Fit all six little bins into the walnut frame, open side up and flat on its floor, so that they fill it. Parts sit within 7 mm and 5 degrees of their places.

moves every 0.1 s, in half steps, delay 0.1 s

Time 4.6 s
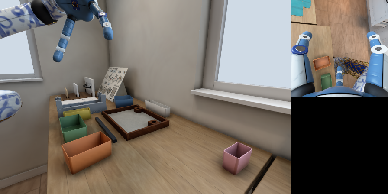C514 R463483317502573431401494490142t500418647i571541647m429541647e394447406

hold
R493518503500494500500t500506500i495497500m505497500
R486548509498482498500t500512500i490494500m510494500
R477578513497472497500t500511500i490494500m510494500
R469594518497466495500t500509499i491495499m509495499
R469602518499464496500t500506500i491495500m509495500
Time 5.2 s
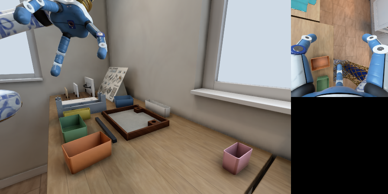C514 R459497319516571432404496473121t500431647i559534647m441534647e386446413

R467604517499462496500t500505500i490495500m510495500
R467604517499462496500t500506500i490494500m510494500
R467604519499462496500t500507500i490494500m510494500
R467604517499464496500t500508500i490494500m510494500
R470604516499464496500t500508500i490494500m510494500
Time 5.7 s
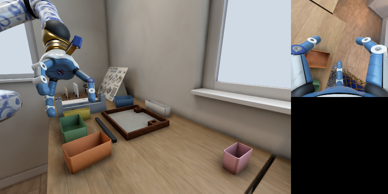C514 R452525323540569440418498443091t500441647i544526647m456526647e381435409

R476592517501468494500t500508500i490494500m510494500
R484574517503474495500t500508500i490494500m510494500e556474408
R491550512505482497500t500508500i489494500m511494500
R496524507t500511500i489494500m511494500
Rt500512500i489494500m511494500
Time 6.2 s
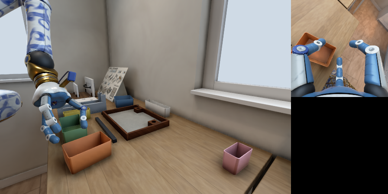C514 R448542326552568448430500429063t500453647i531518647m469518647e391429392

Rt500512500i489494500m511494500
Rt500512500i493496500m507496500
Rt500513500i495497500m505497500
Rt500513500i496498500m504498500
Rt500501499i497498499m503498499
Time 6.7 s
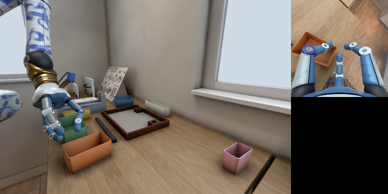C514 R448542326552568449430500429029t500475647i518511647m482511647e391428390

Rt500506497i489493495m511493495
Rt500504500i499499500m501499500
Rt500504499i496498498m504498498
Rt500509497i491495495m510495495
R498512498t500501501i503502501m497502501
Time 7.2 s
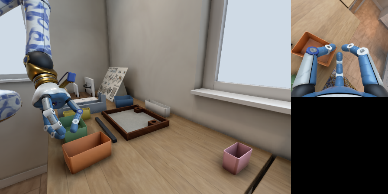C514 R448542326552568449430500429012t500482645i510506644m490506644e391428390

R495528497500504500500
R493540494500506500500i508505504
R495544497498506500500
R495546497m498501501
R498544500
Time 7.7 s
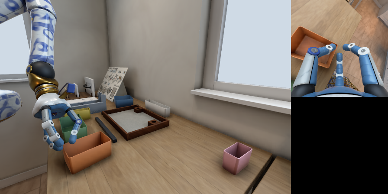C514 R447552325550568446427499431021t500481647i516509647m484509646e398437392

R498544500
R500540500
R500530500
hold
hold
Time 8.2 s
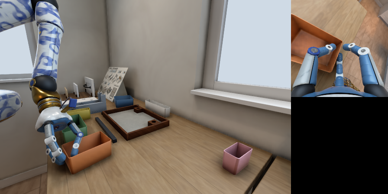C514 R447561325550568446427499431022t500481647i516510647m484510647e404444392

hold
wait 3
Rt500504500i497498500m503498500
R500498502t500506500i496497500m504497500
Ri496497500m505497500
Rt500506500i495497500m505497500
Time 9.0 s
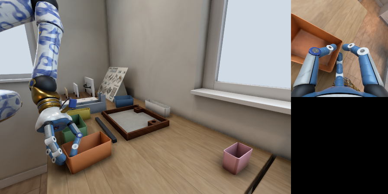C514 R447561325550568446427500431017t500484647i514508647m486508647e404444392

Rt500505500i495498500m505497500
Rt500506500i495497500m505497500
Rt500501500i495497500m505497500
Rt500500499i495496499m501499499
Rt500507497i494496496m507496496
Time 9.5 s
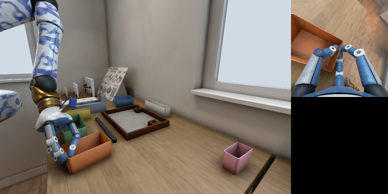C514 R447560325550568446427500431005t500489648i508506648m492505648e404444392

Rt500517492i485490489m516490489
Rt500524486i477485480m525485480
R500494500t500525484i474483477m527483477
R501470504500498500500
R507444514500494498500i475483478m525483478
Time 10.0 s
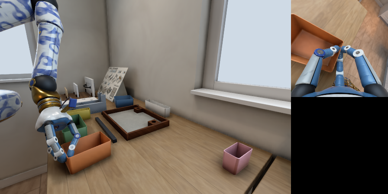C514 R447560325550568447428499431000t500492647i505505646m495505646e402442392

R519438535500482498500i474484478m526483478e455444500
R532446558502470498500e455448500
R539462570502466498500e466462496
R541476571500464498500e479472491
R541484571500464498500e490480488
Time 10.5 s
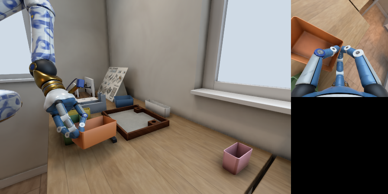C514 R454547338561568459444501417000t500492647i505505646m495505646e393430391

R539488572502464498500e495484485
R541490573502462498500
R541492573502462498500
R541490573502462498500
R541490571502464498500
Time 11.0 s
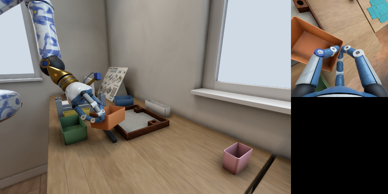C514 R465544358571568481473502404000t500492647i505505646m495505646e392427388

R541490571504464499500
R541490573504462499500
R541490573502462498500
R541492571502462498500e516504475
R541492571504462501500e519506471
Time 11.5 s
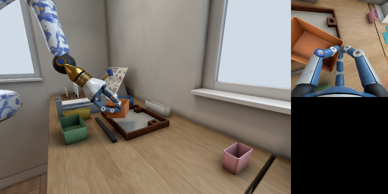C514 R476542377574567506506503400000t500492647i505505646m495505646e395427382

R543490571504462501500e522506464
R543490571504462501500
R543492573504462499500
R543494573504462499500
R541498571502464500500
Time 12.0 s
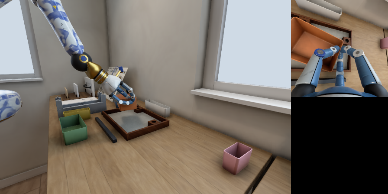C514 R487540397567567531538504408000t500492647i505505646m495505646e402430373

R536504557502468500500
R529508545504474501500
R515506524
R506502508
hold
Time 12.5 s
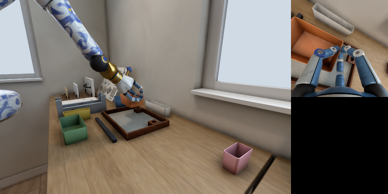C514 R494542409559568544556505417000t500492647i505505646m495505646e408436365

hold
R500500500500498500500
hold
hold
R500526500503500503500
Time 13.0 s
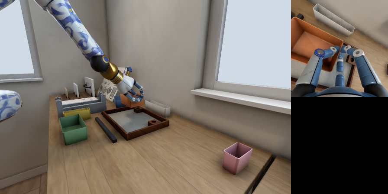C514 R494542409558568545557505418000t500492647i505505646m495505646e408436364

R502550502505500505500
R504558501505498505500e526542504
R502550500e521538509
R502546502502500502500
R503546503
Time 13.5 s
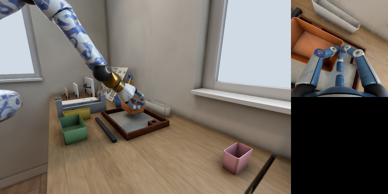C514 R495552410556568548558509419000t500492647i505505646m495505646e413444365

R504538501
R502528500
R502514500
hold
hold
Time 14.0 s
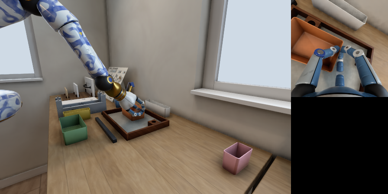C514 R495561410556568547557510419000t500492647i505505646m495505646e416451366

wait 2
Rt500512493i486491490m514491490
R500500502t500500499i499500500m501500500
Rt500499500i501500500m499500500
R500500500t500499500i501501500m499501500
Rt500499499i501501499m498501499
R500498498t500498499i502501499
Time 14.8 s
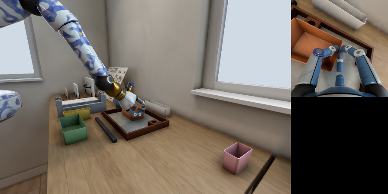C514 R495561410556568547557510419004t500489647i508506646m493506646e416450366

R502492498t500492499i507503500m492503500
R503486497t500491500i508503501m491504501
R501476496t500494500m492503501
R500466498t500499500
R500460500
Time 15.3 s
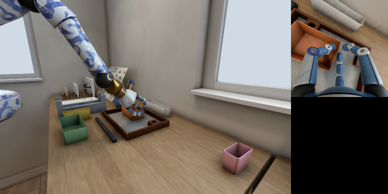C514 R496556409556568547557510418022t500480646i516509647m484510647e415447364

R500462500
R500478498
R500490500
hold
hold
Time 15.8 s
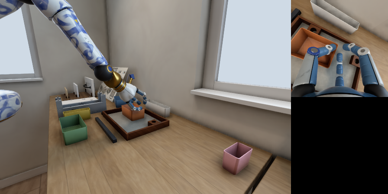C514 R496551409556568547557510418022t500481646i516509647m483510647e413444362

hold
R481486483498498500500
R459474464496498499500e472454498
R437474445496500501500e464442496
R425484434494498501500e463446490
R417492424494498501500e465450484
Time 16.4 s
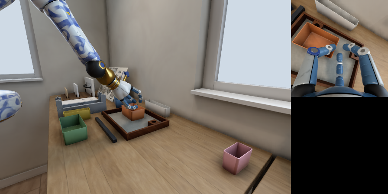C514 R486547401555569546557508419022t500481646i516509647m483510647e407433361

R415496423493498503500
R415498423493498503500
R414500425493498503500
R415500423493498503500
R417502424493498503500
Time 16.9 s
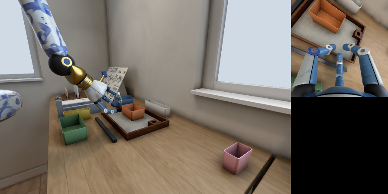C514 R466546383554572543559504419022t500481646i516509647m483510647e400425356

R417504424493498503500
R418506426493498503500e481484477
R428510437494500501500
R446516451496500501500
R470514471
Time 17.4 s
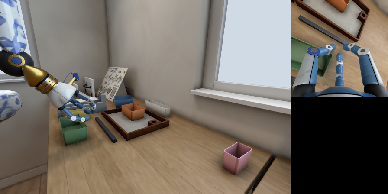C514 R444547363554575539559500419022t500481646i516509647m483510647e395421349

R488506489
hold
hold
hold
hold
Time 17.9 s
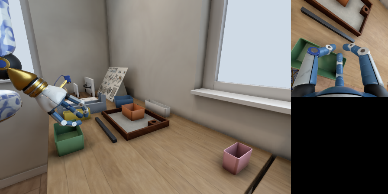C514 R441548361553575539559500420022t500481646i516509647m483510647e396421348

hold
hold
R509494467
R518490437500502500500
R521496427
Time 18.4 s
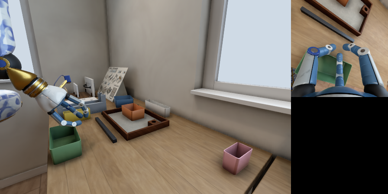C514 R443548357553575539559500419022t500481646i516509647m483510647e395421344

R518504437500502500500
R511506459
hold
hold
hold
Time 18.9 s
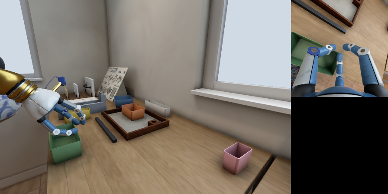C514 R445548345553575538558500419022t500481646i516509647m483510647e396422339

hold
hold
hold
R506494483
R510490465
R511496459500502500500
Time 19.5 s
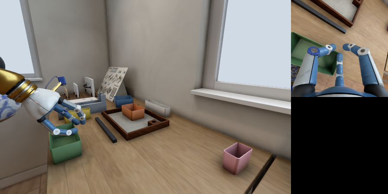C514 R446547343554575538558500419022t500481646i516509647m483510647e395422338

R507506467
R506506481
R502502492
hold
hold
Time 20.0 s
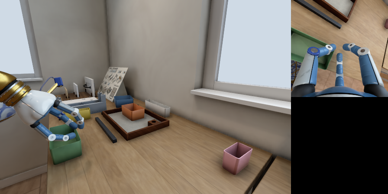C514 R448548338554575538558500418022t500481646i516509647m483510647e396424336

hold
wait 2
R500516500
R500534500
R500544498
R500546498
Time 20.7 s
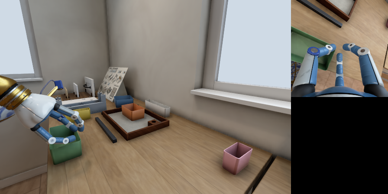C514 R448552338554576538558500418022t500481646i516509647m483510647e400428334

R500542500
R500534502
R500520502
hold
R500500500
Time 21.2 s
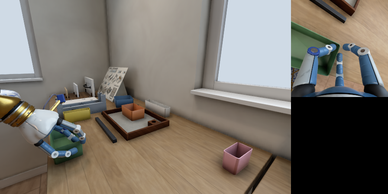C514 R447561338554576538558500418022t500481646i516509647m483510647e405434333

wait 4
R502502502t500504501i495497500m504497500
R503504503
R503504503t500505500i495497500m504497500
Rt500506500i495497500m505497500
Rt500506500i495497500m505497500
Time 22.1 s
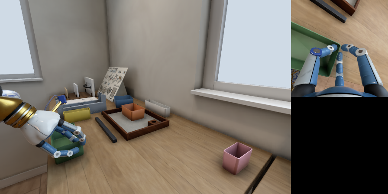C514 R448562338554576538558500418012t500486647i511506647m487507647e405435333

Rt500506500i495497500m505497500
Rt500501499i499499499m505497499
Rt500500499m506497499
Rt500507497i492495496m506496497
Rt500517492i482489489m515491490
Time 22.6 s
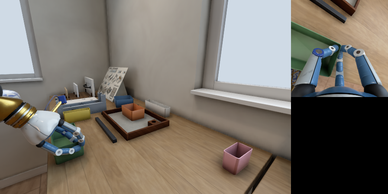C514 R448562338554576538558500418004t500488647i508505647m493505647e405435333

Rt500524486i473484479m524485479
R500496500t500525484i472483476m527483476
R503472505m526484477
R507446514
R519436535502500502500
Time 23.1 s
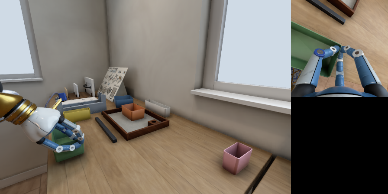C514 R449556339554576537558500418000t500491647i505504646m495505646e402430335

R532438558
R541448575503500503500
R545456584503500503500
R547464584503502503500
R547470584503502503500
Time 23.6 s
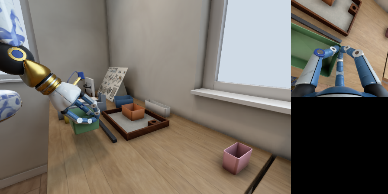C514 R458544356552576539557502418000t500491647i505504646m495505646e396422343

R546474586
R548476589504500501500
R550478589506502501500
R547480584e508506537
R539490572503502503500
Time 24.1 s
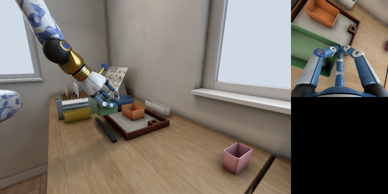C514 R472538380552575541556506417000t500491647i505504646m495505646e396421355

R530498558
R518502531
hold
hold
hold
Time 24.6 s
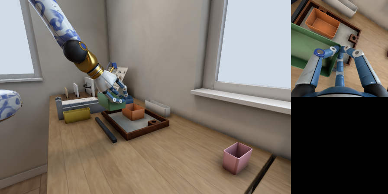C514 R476538388551575541555508417000t500491647i505504646m495505646e398423358

R500498500
hold
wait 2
R507506522503500503500
R517512545505500505500
R521524552505502505500
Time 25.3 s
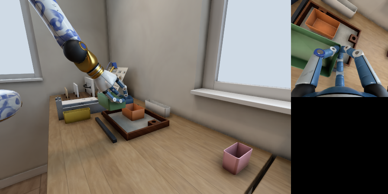C514 R477538390551575542555508417000t500491647i505504646m495505646e399423358

R517530545505502503500
R508538528503502503500
R504542511
R504546501
R503548503
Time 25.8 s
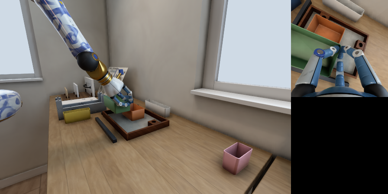C514 R481548399549576543554513417000t500491647i505504646m495505646e406433363

R502548502
R496546501
R496538501
R496528501e508520518
R498514500
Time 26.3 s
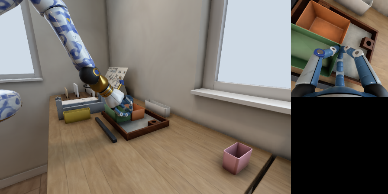C514 R480559400549576543554513417000t500491647i505504646m495505646e411440367

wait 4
Rt500513493i485491490m514491490
Rt500501500i499500500m501500500
Rt500499500i501500500m499500500
R500500500t500499500i501500500m499500500
R502498498t500499499i501500499m498500499
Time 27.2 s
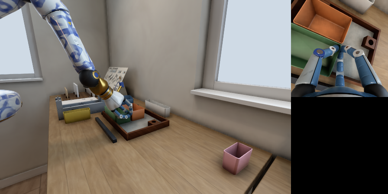C514 R480560400549576543554513417003t500489647i507505647m494506647e411441367

R502496498t500498499i502501499m498501499
R502492498t500492499i507504500m493503500
R500488498t500492499m491503500
R501478496t500496500m493502501
R500468498i503501500
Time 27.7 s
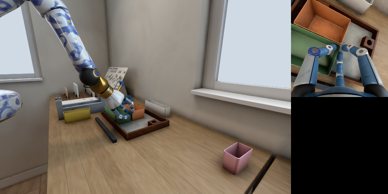C514 R481558399549576543554513417019t500481646i514509647m485509646e410439366

R500464498
R500464500t500501500
R500480500
R500492500
hold
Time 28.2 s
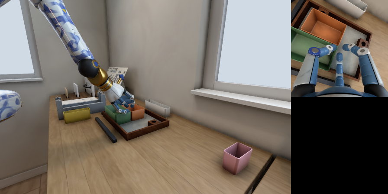C514 R481551399549576543554513417020t500482646i515509647m484509647e407434364

hold
hold
R514486483500500498500t500499500i501501500m499500500
R531474464499502494500
R548476441498502491500t500499500
R561488430498504491500i501500500e512514472
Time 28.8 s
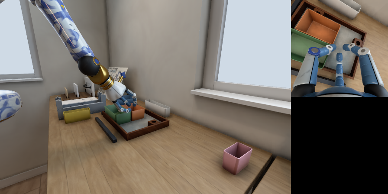C514 R486547392552574542554510416021t500481646i516510647m484509647e407434359

R569496421496504489500
R567500421497504487500
R568500419497504487500
R565502422498504489500
R556502433498504491500
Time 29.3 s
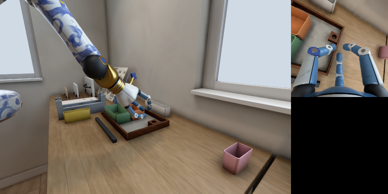C514 R504547371560570539552503415022t500481646i517510647m484509647e413442351

R544502449498504491500
R525500471
R510500490
hold
hold
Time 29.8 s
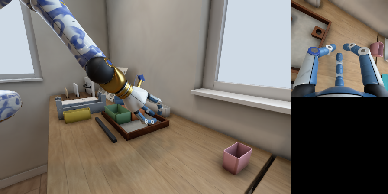C514 R510548364563568537551500414022t500481646i517510647m484509647e415445348

hold
B500496500
B501489500
B502480500
B503472500
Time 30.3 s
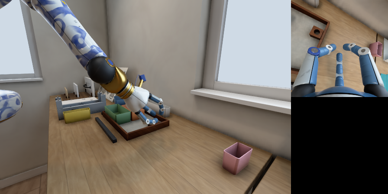C514 R514547362563568537550500414022t500481646i517510647m484509647e418445346

R500500498 B504465499
B504458499
B504454499
B505450500
B506446500
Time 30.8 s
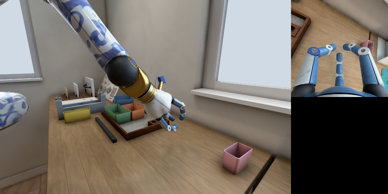C514 R529547350563568537550500414022t500481646i517510647m484509647e432445336

B506444499
B505444499
B505446499
B505447500
B505452499
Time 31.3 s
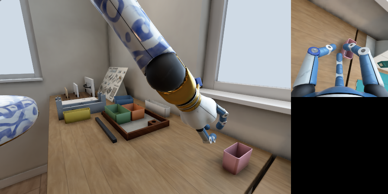C514 R555548332563568537550500413022t500481646i517510647m484509647e460445317

B504457500
B504464500
B503470500
B502478499
B501487500
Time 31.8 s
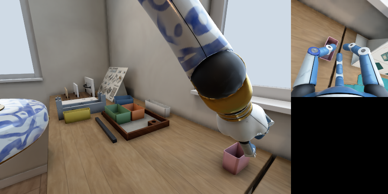C514 R570548322563568537550501413022t500481646i517510647m484509647e475445307

hold
hold
hold
hold
R497516505
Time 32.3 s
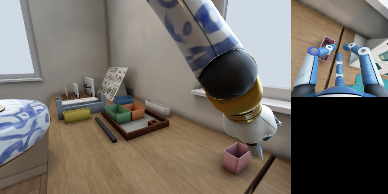C514 R571548322563568537550500413022t500481646i517510647m484509647e476445306

R491532512500498500500
R492542510
R497542505
R498542500
R500538500
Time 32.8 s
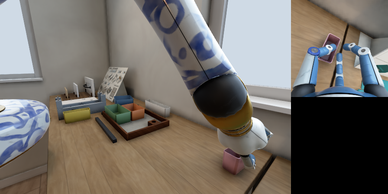C514 R570557324563568537551500414022t500481646i517510647m484509647e479451306

R500524500
hold
hold
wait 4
R500502500t500505500i496497500m505498500
hold
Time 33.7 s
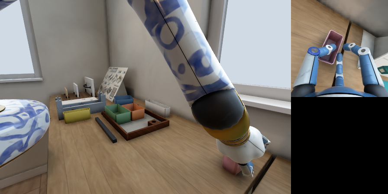C514 R570561324563568537551500414020t500482647i516509647m484509647e480454306

R500502500t500505500i495497500m505497500
Rt500505500i495498500m505497500
Rt500505500i495498500m505497500
Rt500505500i495497500m505497500
Rt500500499i495497500m501499500
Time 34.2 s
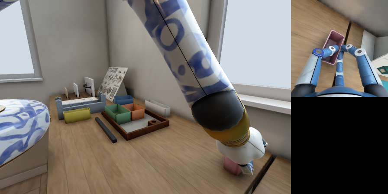C514 R570561324563568537551500414006t500489647i509506647m491506648e480454306

Rt500499499i495496499m500499499
Rt500507497i493496496m508495496
Rt500516493i484490488m519489488
Rt500524487i476485479m527484479
R498496502500498500500t500524485i474484476m527483476
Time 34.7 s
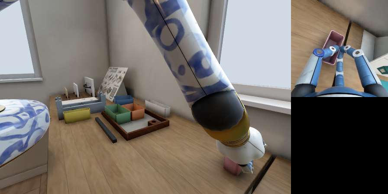C514 R570561324563568537551500414000t500491646i505504646m494504646e480454306

R492476508500494500500
R483456521500486500500i475484477
R469454538500476500500i475484478
R457466554500466500500
R452474561500462500500
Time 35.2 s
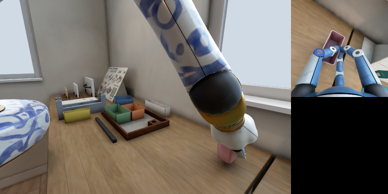C514 R565553329558568545561500421000t500491646i505504646m495504646e477448306

R451480563500462502500
R450482561502462502500
R452482561502460500500
R452484559500460500500
R452484561500462502500
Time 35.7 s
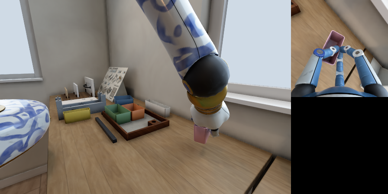C514 R552548346540568561584500446000t500491646i505504646m495504646e475443310

R451484563502460502500
R452482561502460502500
R454484561500460502500
R454484561500462500500
R451484563502462500500
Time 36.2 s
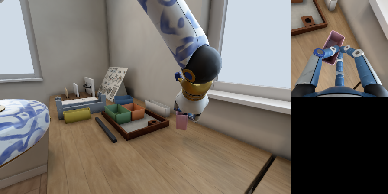C514 R538544364514569571598501480000t500491646i505504646m495504646e473441318

R452482561502462502500
R454484560500462502500e499504524
R456484562500462502500
R455484564500462500500
R454484561500462500500
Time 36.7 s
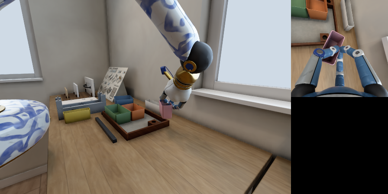C514 R527540379491569572599502511000t500491646i505504646m495504646e473441324

R451484563502462502500
R454484561502462502500
R456486562500462500500
R456490562500464500500
R462498553500470502500e501522531
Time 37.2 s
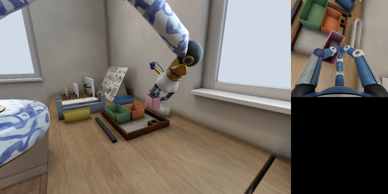C514 R513536397465569564588502547000t500491646i505504646m495504646e472445337

R471504541500476502500
R483504523500486500500
hold
hold
R500500498502500500500
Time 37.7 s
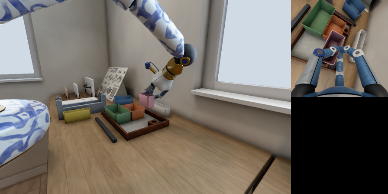C514 R509537402458569559583503556000t500491646i505504646m495504646e472448340

hold
hold
hold
R499520512500498500500
R499540522500496500500
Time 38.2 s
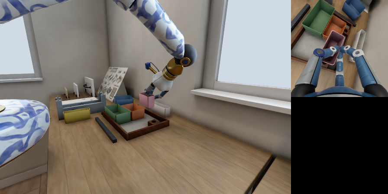C514 R509538403457568559582502557000t500491646i505504646m495504646e473449340

R500548520
R500546508
R497548503
R495550505
R497550505
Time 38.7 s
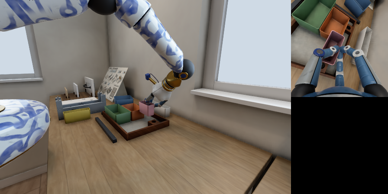C514 R508551406456568558581503558000t500491646i505504646m495504646e475459344

R500548500e513536499
R502540498
R503530497
R500516498
hold
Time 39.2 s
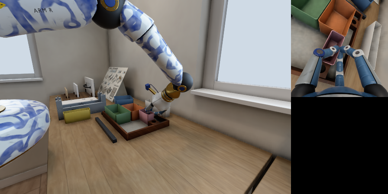C514 R508560406456568559581503558000t500491646i505504646m495504646e477466344

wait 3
R500500500t500512493i486491490m514491490
Rt500499500i499500500m501500500
Ri501500500m499500500
R500500500t500499500i501500500m499500500
R500498500t500499499i501500499m499500499
R502496500t500498499i502501499m498501499
R502492502t500493500i507503500m493503500
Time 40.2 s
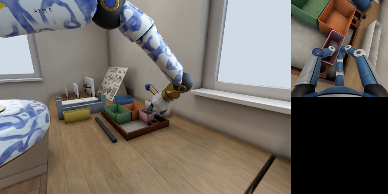C514 R508560406456568558582503558005t500488646i508506646m492506646e477466344

R502488502t500492500i507503500
R502478502t500496501i506502501m494502501
R502470500
R502466500t500501500
R500468500
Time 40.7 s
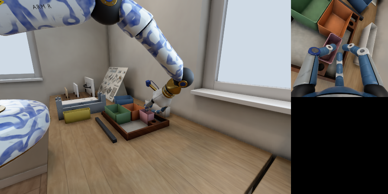C514 R509555406457568559582502558019t500482647i514509647m485508647e476463344

R500480500
hold
R500498500
hold
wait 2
R492486510500510500500t500499500i502501500m498501500
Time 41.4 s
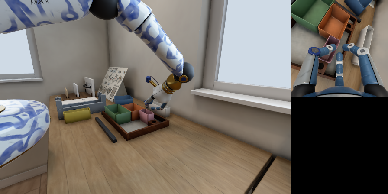C514 R509551406456568559582502558019t500482647i515509647m485508647e476460344

R481472522500520500500
R470472532500528498500e474434496
R467484538498534498500e472438496
R467492540498536500500
R464494541498536500500
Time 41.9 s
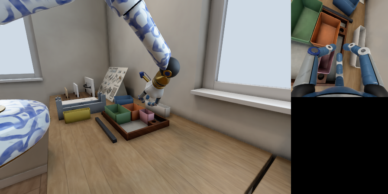C514 R503547415473569567594502535022t500481647i517509647m483509647e469446343

R464496541498538500500
R464498543498538500500
R464498543498538500500
R466496544498538500500
R466496542496540499500
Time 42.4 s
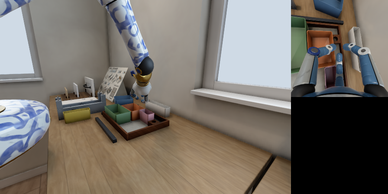C514 R495546426498570571600502502022t500481647i517509647m483509647e463437345

R464498541496538499500
R462500541496538499500
R464502543498538500500
R466502544498538500500
R468498542498540500500
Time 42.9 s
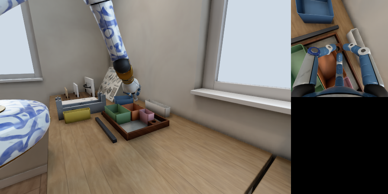C514 R486547437521572566595502468022t500481647i517509647m483509647e449432358

R470498543496540499500
R470496545496540499500
R469498546498540500500
R468498544498542498500
R470498545497542497500
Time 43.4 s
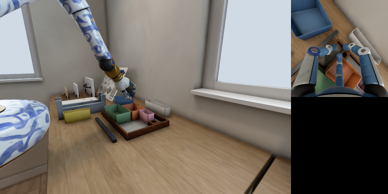C514 R479546446539574555581502441022t500481647i517509647m483509647e428433373

R469496546498540498500
R471498547498540500500
R471498547498540500500
R468498550498540498500
R469500548498538498500
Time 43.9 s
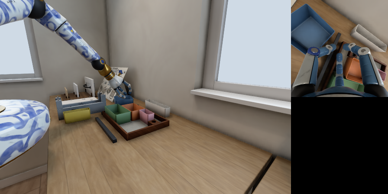C514 R471546457554576537555501417022t500481647i517509647m483509647e395446387

R472506545500534498500
R480512535500526498500
R490510518501514496500
R496504507
R500500502500502498500
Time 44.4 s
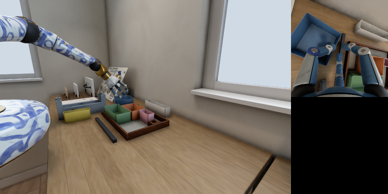C514 R465548465561576524535500407022t500481647i517509647m483509647e380467392

hold
R502498500500500500500
hold
hold
R500500498
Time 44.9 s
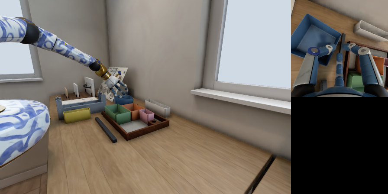C514 R465548465562575523535500406022t500481647i517509647m483509647e380468392

hold
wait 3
R502516502500502500500
R503532507498504500500
R503542507498504500500
R500542502
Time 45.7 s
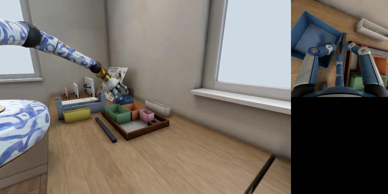C514 R466552466562575521533499406022t500481647i517509647m483509647e380471393

R498538500
R500532500
R500518500
R500506498
hold
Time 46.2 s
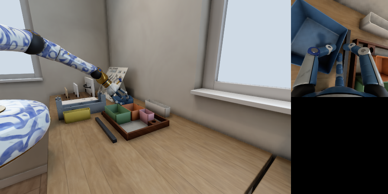C514 R465560466562575521533499406022t500481647i517509647m483509647e381478394

hold
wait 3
Rt500505500i496498500m505498500
hold
Rt500505500i495497500m505497500
Rt500505500i495497500m505497500
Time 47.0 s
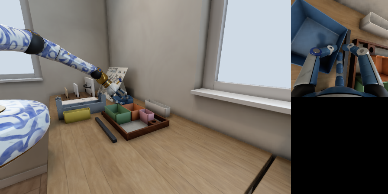C514 R465560466562575521533499406013t500486647i513508647m488508647e381478394

Rt500505500i495497500m505497500
Rt500505500i495497500m505497500
Rt500500499i495497500m505497500
Rt500500499i494496499m501499499
Rt500507497i493495496m507495496
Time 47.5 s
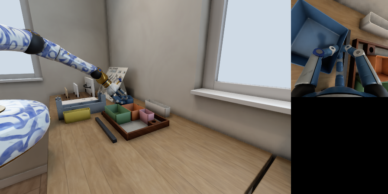C514 R465560466562575521533499406004t500488647i507505648m493505648e381478394

Rt500517492i484490488m516490488
Rt500524486i476485479m526485479
Rt500524484i475484477m527483476
R501484496t500523485
R504454491
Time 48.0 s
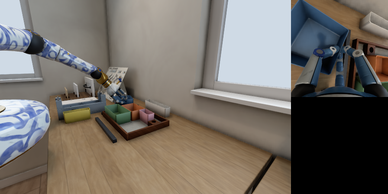C514 R466559466562575521533499406000t500491646i505504646m494504646e381477394

R510434472502498500500t500522486i475484478m526483478
R519432443502494502500m526484478
R526442420502492502500
R531454406502492500500
R532464403502492500500
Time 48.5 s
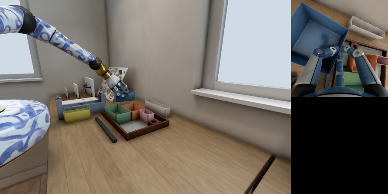C514 R470545453560576525537501407000t500491646i505504646m495504646e380459390

R533468399500490500500
R534472401500490500500
R534472401502490502500
R536472401502490502500
R536472399502490502500e584424433
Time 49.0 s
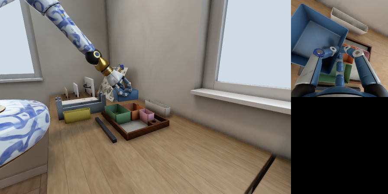C514 R480537424557575532546503411000t500491646i505504646m495505646e400427374

R536476399502490502500e581436428
R534478401502490502500e580444423
R536484399502492500500e579456421
R539492398502490500500e578468425
R533510413502492502500
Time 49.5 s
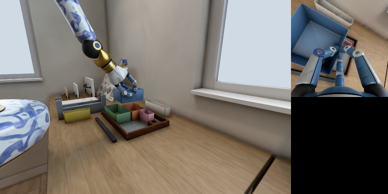C514 R489533397554575538554504416000t500491646i505504646m495505646e420414355

R522530439502494502500
R512534466
R505520485500498502500
hold
hold
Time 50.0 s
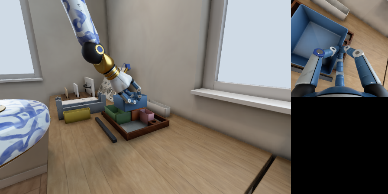C514 R492538388552576540556505418000t500491646i505504646m495505646e429416353

hold
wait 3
R509502475502500500500
R519506449
R527512432503500503500
R526516436
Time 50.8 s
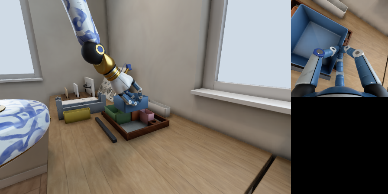C514 R495539382551575541556506418000t500491646i505504646m495505646e434416349

R518528457502500502500
R507540479
R501550496e531540537
R498552502
R497554503
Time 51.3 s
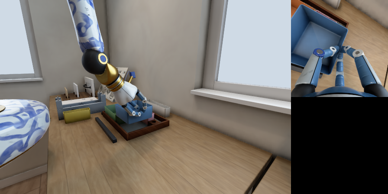C514 R498547374550576541556508418000t500491646i505504646m495505646e442422351

R500550500
R500542498
R500532498
R500518498
hold
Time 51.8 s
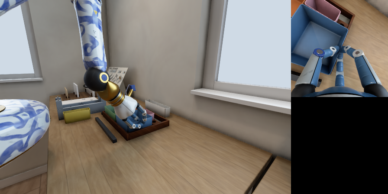C514 R498560374550576541556508418000t500491646i505504646m495505646e450433359

hold
R500500500
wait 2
Rt500512494i486491490m514491490
R500498500t500499500i499500500m501500500
Ri501500500m499500500
Rt500499500i501500500m499500500
R502498498t500499499i501500499m499500499
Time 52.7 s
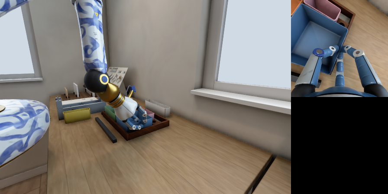C514 R498560374550576541556508418003t500489647i507506647m493506646e450433359

R502496498t500498499i502501499m498501499
R503492497t500491500i508504500m491504500
R501488496t500491500i508504500
R501478496t500495501
R500470498
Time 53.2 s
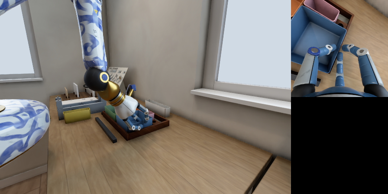C514 R498557373550576541556508418021t500480647i515509646m485509646e449430357

R500466500t500501500
R500468500i501500500m499500500e476472487
R502478500
R500492500
hold
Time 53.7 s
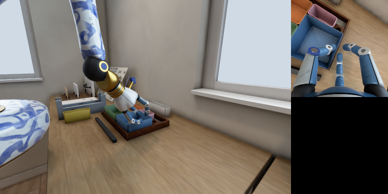C514 R498551373550576541556508418022t500481647i516510646m484510646e445425353

hold
R516484520
R534472542499502496500
R549474564499502494500
R558484580499500494500
R567490588499500494500
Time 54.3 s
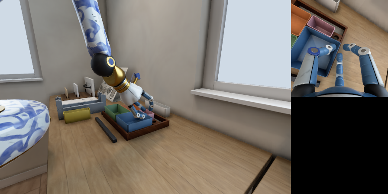C514 R504547381553575541556506417022t500481647i516510646m484510646e442424354

R568494589500502492500e503532542
R567496588502502492500e505538544
R567498588502502492500e507544541
R569500587500502492500e510550539
R567504586500500492500e512554539
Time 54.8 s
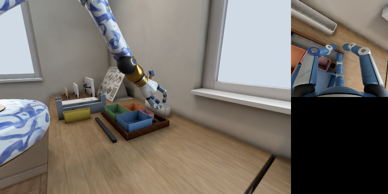C514 R524546406558571540555503417022t500481647i516510646m484510646e445435365

R556510572502500492500e513554536
R544514553501502494500e512548529
R524510530501502496500
hold
hold
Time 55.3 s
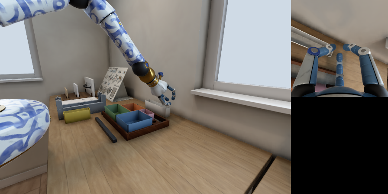C514 R535548420561569539554500416022t500481647i516510646m484510646e447444370

hold
hold
hold
hold
R502516502
R501532506500500498500
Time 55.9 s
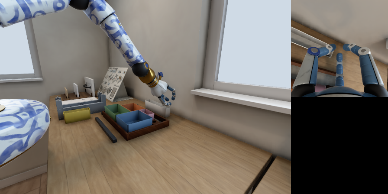C514 R535548420561568540555500416022t500481647i516510646m484510646e447444371

R501542506
R500542502
R500540498
R500534498
R500518500
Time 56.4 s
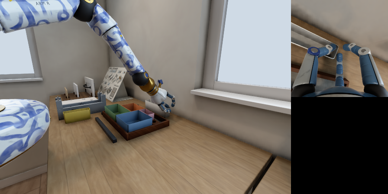C514 R535559421562568540555500416022t500481647i516510646m484510646e449454375

hold
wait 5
R500502500t500505500i497498500m504498500
R500504500
Rt500505500i497498500m504497500
Rt500505500i496498500m504497500
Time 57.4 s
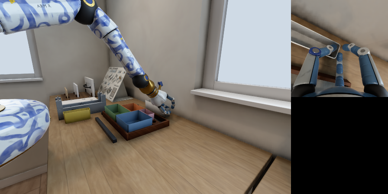C514 R535560421562568540555500416015t500485647i514508646m487508646e449455375

Rt500505500i496498500m504497500
Rt500505500i496498500m504498500
Rt500501500i496498500m504497500
Ri496497500m500500499
Ri496497500m499500499
Rt500500499i495497499
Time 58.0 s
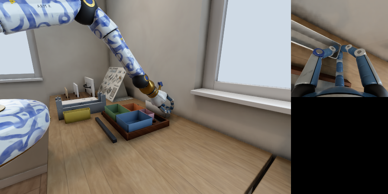C514 R535560421562568540555500416006t500488647i508505647m490506646e449455375

Rt500505498i495496497m505497498
R500496500t500514493i485490489m516491491
R500472500t500522487i477485480m525486482
R501444496t500523485i474484477m525485480
R497420487502500500500m524485480
R493412474
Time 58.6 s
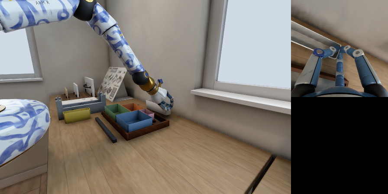C514 R535553421562568540555500416000t500491646i505504646m495505645e448446372

R490420453503498503500
R486432433505498505500e503424429
R483454418507498506500
R480472414509498506500
R482490424507498506500
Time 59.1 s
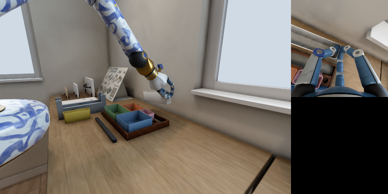C514 R532536405560567543555505417000t500491646i505504646m495505645e448429355

R486502442505498505500
R492506470
R497504487502500502500
hold
hold
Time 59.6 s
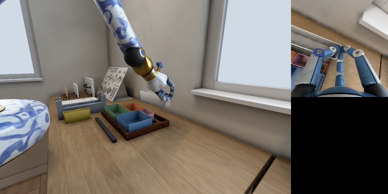C514 R529536395558568546556509417000t500491646i505504646m495505645e450426349

hold
hold
hold
R488518491505502507500
R477534483508504512500
R481544484506504510500
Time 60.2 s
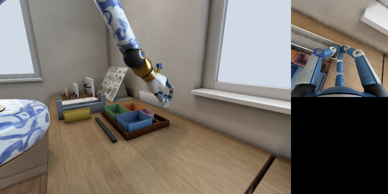C514 R527540393555569547554513417000t500491646i505504646m495505645e452427348

R489546494e516528520
R495552497
R496552499
R498550498
R498548500
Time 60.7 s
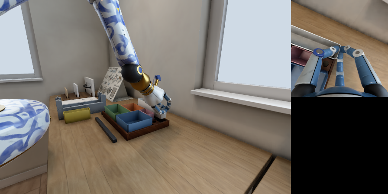C514 R525553392555569547553515417000t500491646i505504646m495505645e457436353

R500542500
R502530500
R500516500
hold
hold
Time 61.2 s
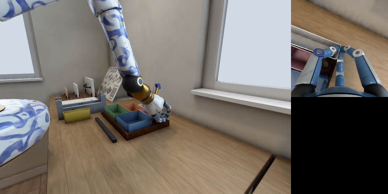C514 R525560392555569547553515417001t500490646i506504646m495505645e460441355

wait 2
Rt500512494i486492491m513492492
R500500500t500499500i499500500m501500500
Ri501500500m499500500
R500500500t500499500i501500500m499501500
R500498500t500499499i501501499m498501499
R502496498t500498499i502501499m498501499
R502492498t500493500i506503500m493502501
R503488497t500493500i506503500m493502501
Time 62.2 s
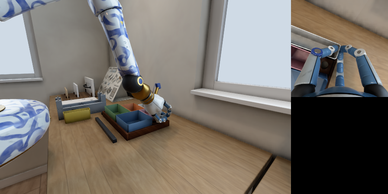C514 R525559392554569547553515417008t500486646i509506646m491507645e460440354

R501478496t500493501i505503501m494502502
R500468498m497501501
R500464498t500500501i502501501
R502466498t500502500i501500500
R502478498t500503500i501500500m499500500
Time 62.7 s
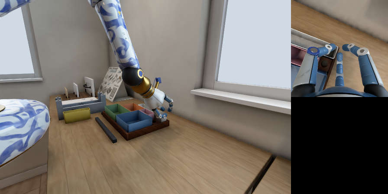C514 R526552391555569547553515417020t500480647i514509647m486509646e458436352

R500492500
Re494500507
hold
hold
hold
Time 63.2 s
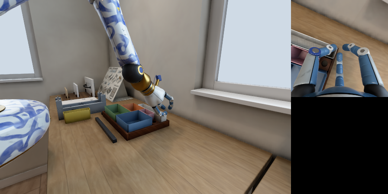C514 R526551391554569547553515417019t500483647i515509647m485509646e456434351

R500470500t500498500i501501500m499501500
R500438500
R500414500
R500406500i501500500m499500500
R500412500
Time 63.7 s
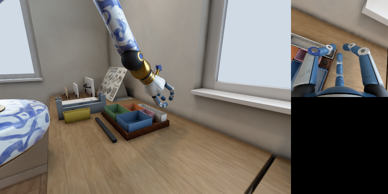C514 R526535391555569547553515416022t500481647i516510647m484510646e450423344

R500430500
R502462500
R502486500
hold
hold
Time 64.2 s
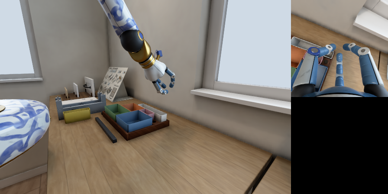C514 R526525391555569547553515416022t500481647i516509647m483510646e447418338

R498502502
R482508517497490497500
R437520556491464494500e490504526
R371540603484430490500e484508544
R297558631480398487500e477512556
R234568628482376488500e469516565
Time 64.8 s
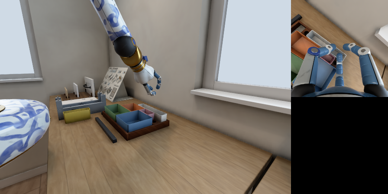C514 R501533410535572560584504446022t500481647i517509647m483510646e443419346

R190570598488362491500e463518568
R186562548493364496500e462518561
R223548501498380502500e466518552
R294530477499410506500e473514537
R380516476499448506500e485510521
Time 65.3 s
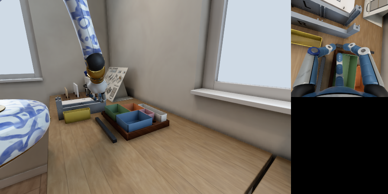C514 R429547422470576558588498547022t500481647i517509647m483509646e433423361

R454506488499478504500e496506509
hold
hold
hold
hold
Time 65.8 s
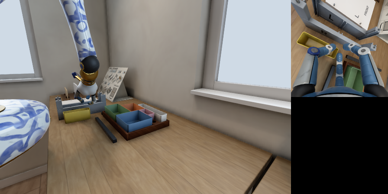C514 R423548421464576554583500556022t500481647i517509647m483509646e432424362

R507514504
R515530507500502502500
R513542507
R507544504502502500500
R502542500
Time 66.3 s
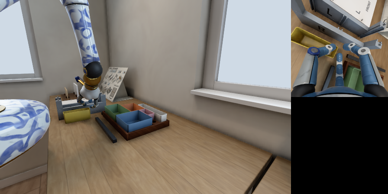C514 R425556422463575555584501555022t500481647i517509647m483509646e436430367

R502536500
R500522500
hold
hold
hold
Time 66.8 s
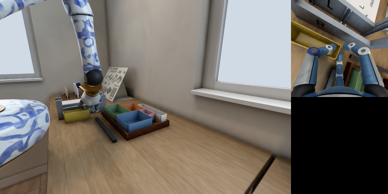C514 R425561422464575555584500555022t500481647i517509647m483509646e438434369

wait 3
R500502500t500506500i495498500m504498500
R500504500
Rt500506500i495497500m504498500
Rt500506500i495497500m504498500
R500500500t500506500i495497500m504498500
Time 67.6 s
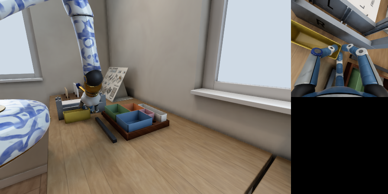C514 R425561422464575555584500555012t500487647i512507647m487507646e438435370

Rt500506500i495497500m504498500
Rt500500499i494496499m504497500
Rt500502499i496496499m501499500
Rt500511494i488492492m511493493
Rt500521488i480487484m520488485
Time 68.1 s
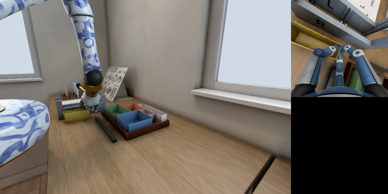C514 R425561422464575555584500555004t500489647i507505648m491506647e438435370

Rt500526483i474483476m525484478
R502494500t500524484i476482478m524484480
R507468504m523484481
R518438510t500523485m524485480
R542426524498500502500i477482479
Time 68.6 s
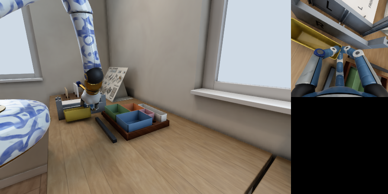C514 R427555423464575555584500555000t500492646i504505646m494505645e437430366

R566430537e489470475
R584440547497498503500
R589448550
R595456552
R597460552500500502500
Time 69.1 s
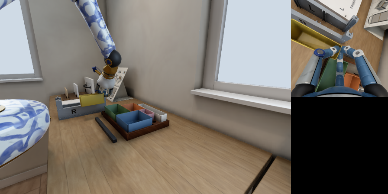C514 R448540434462575554583502555000t500492646i505505646m494505645e437428364

R597464554499500504500
R599468554499500504500i478481479
R601476555
R597486554500502502500
R578510544
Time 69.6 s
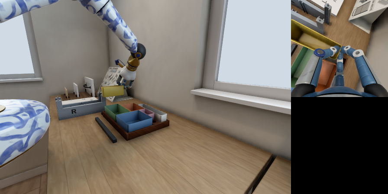C514 R473532448459575552583506556000t500492646i505505646m494505645e446442370

R555530530
R527526516502500500500
hold
hold
Rt499523485i479480479
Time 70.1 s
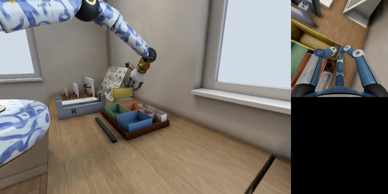C514 R480537452459575551582507556000t500492646i505505646m494505645e450453373

hold
Ri475484478
hold
hold
R522506503500498500500
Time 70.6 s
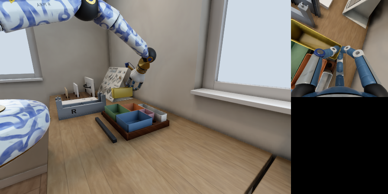C514 R480537452459575552583506556000t500492646i505505646m494505645e450452373

R543516508500496498500
R548530506500496498500
R536538506
R518542502
R504544499
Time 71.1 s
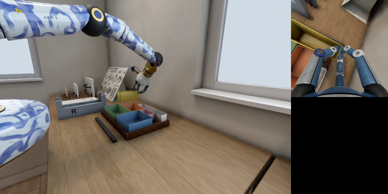C514 R489545454458576550581506558000t500492646i505505646m494505645e457467374

R497544495
R497546495
R500546498
R502542500
R504534501
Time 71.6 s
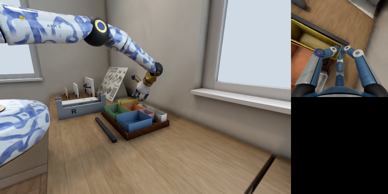C514 R489556453458575551581505558000t500492646i505505646m494505645e458474374

R502526500
R502514500
hold
R500500500
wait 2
Rt500512493i486491490m513492491
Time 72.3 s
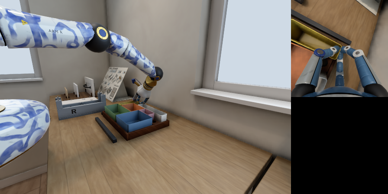C514 R489560453459575551581505558000t500492646i505505646m494505645e458478374

R500498500t500501500i499500500m501500500
Rt500499500i501500500m499500500
Rt500499500i501500500m499500500
R502498502t500499499i501500499m499500499
R502496502t500498499i502501499m498501499
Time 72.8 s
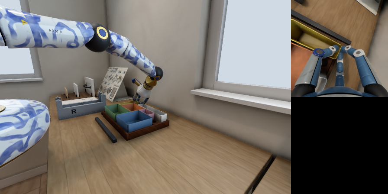C514 R489560453459576551581505558004t500489647i507507647m492506645e458478374

R504492501t500493499i507503500m494503500
R504486501t500492499i507503500m494502501
R502478500t500495500i506502501
R500472502500498500500m497500501
R500466500t500501501
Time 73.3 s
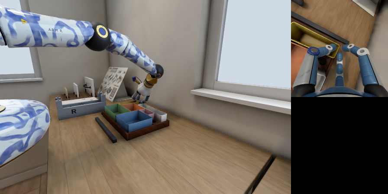C514 R490555454458576551581505559018t500481646i514509646m486508646e458476374

R500468500i501500500e503480497
R500480500e501484494
hold
hold
R495474497t500497500i503501500m497502501
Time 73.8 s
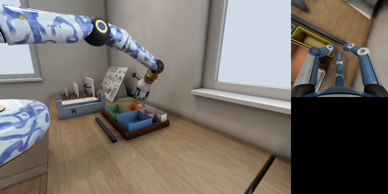C514 R490551454458576551581505559018t500483647i515509647m485508646e458473373

R489446494t500495500i505502500m495503501
R477428485
R464422476m497502500
R454424467
R449430464
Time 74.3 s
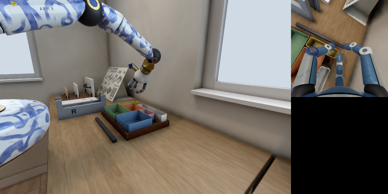C514 R483534449459575551581505558029t500478647i519511647m481511647e451451371

R454442467e469420475
R463456473
R479476485
R491492494
hold
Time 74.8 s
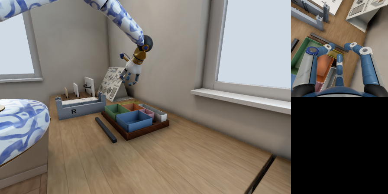C514 R475525444459575551581505558029t500478647i520511647m480511647e446438367

hold
hold
hold
hold
hold
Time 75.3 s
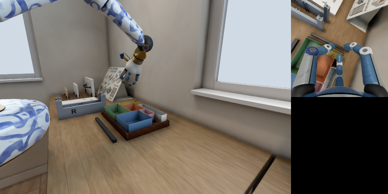C514 R476525444458575551581505558029t500478647i520511647m480511647e446438367

hold
hold
hold
hold
hold
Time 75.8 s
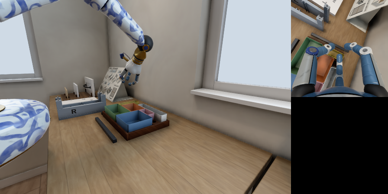C514 R476525444458575551581505559029t500478647i520511647m480511647e446438367

done
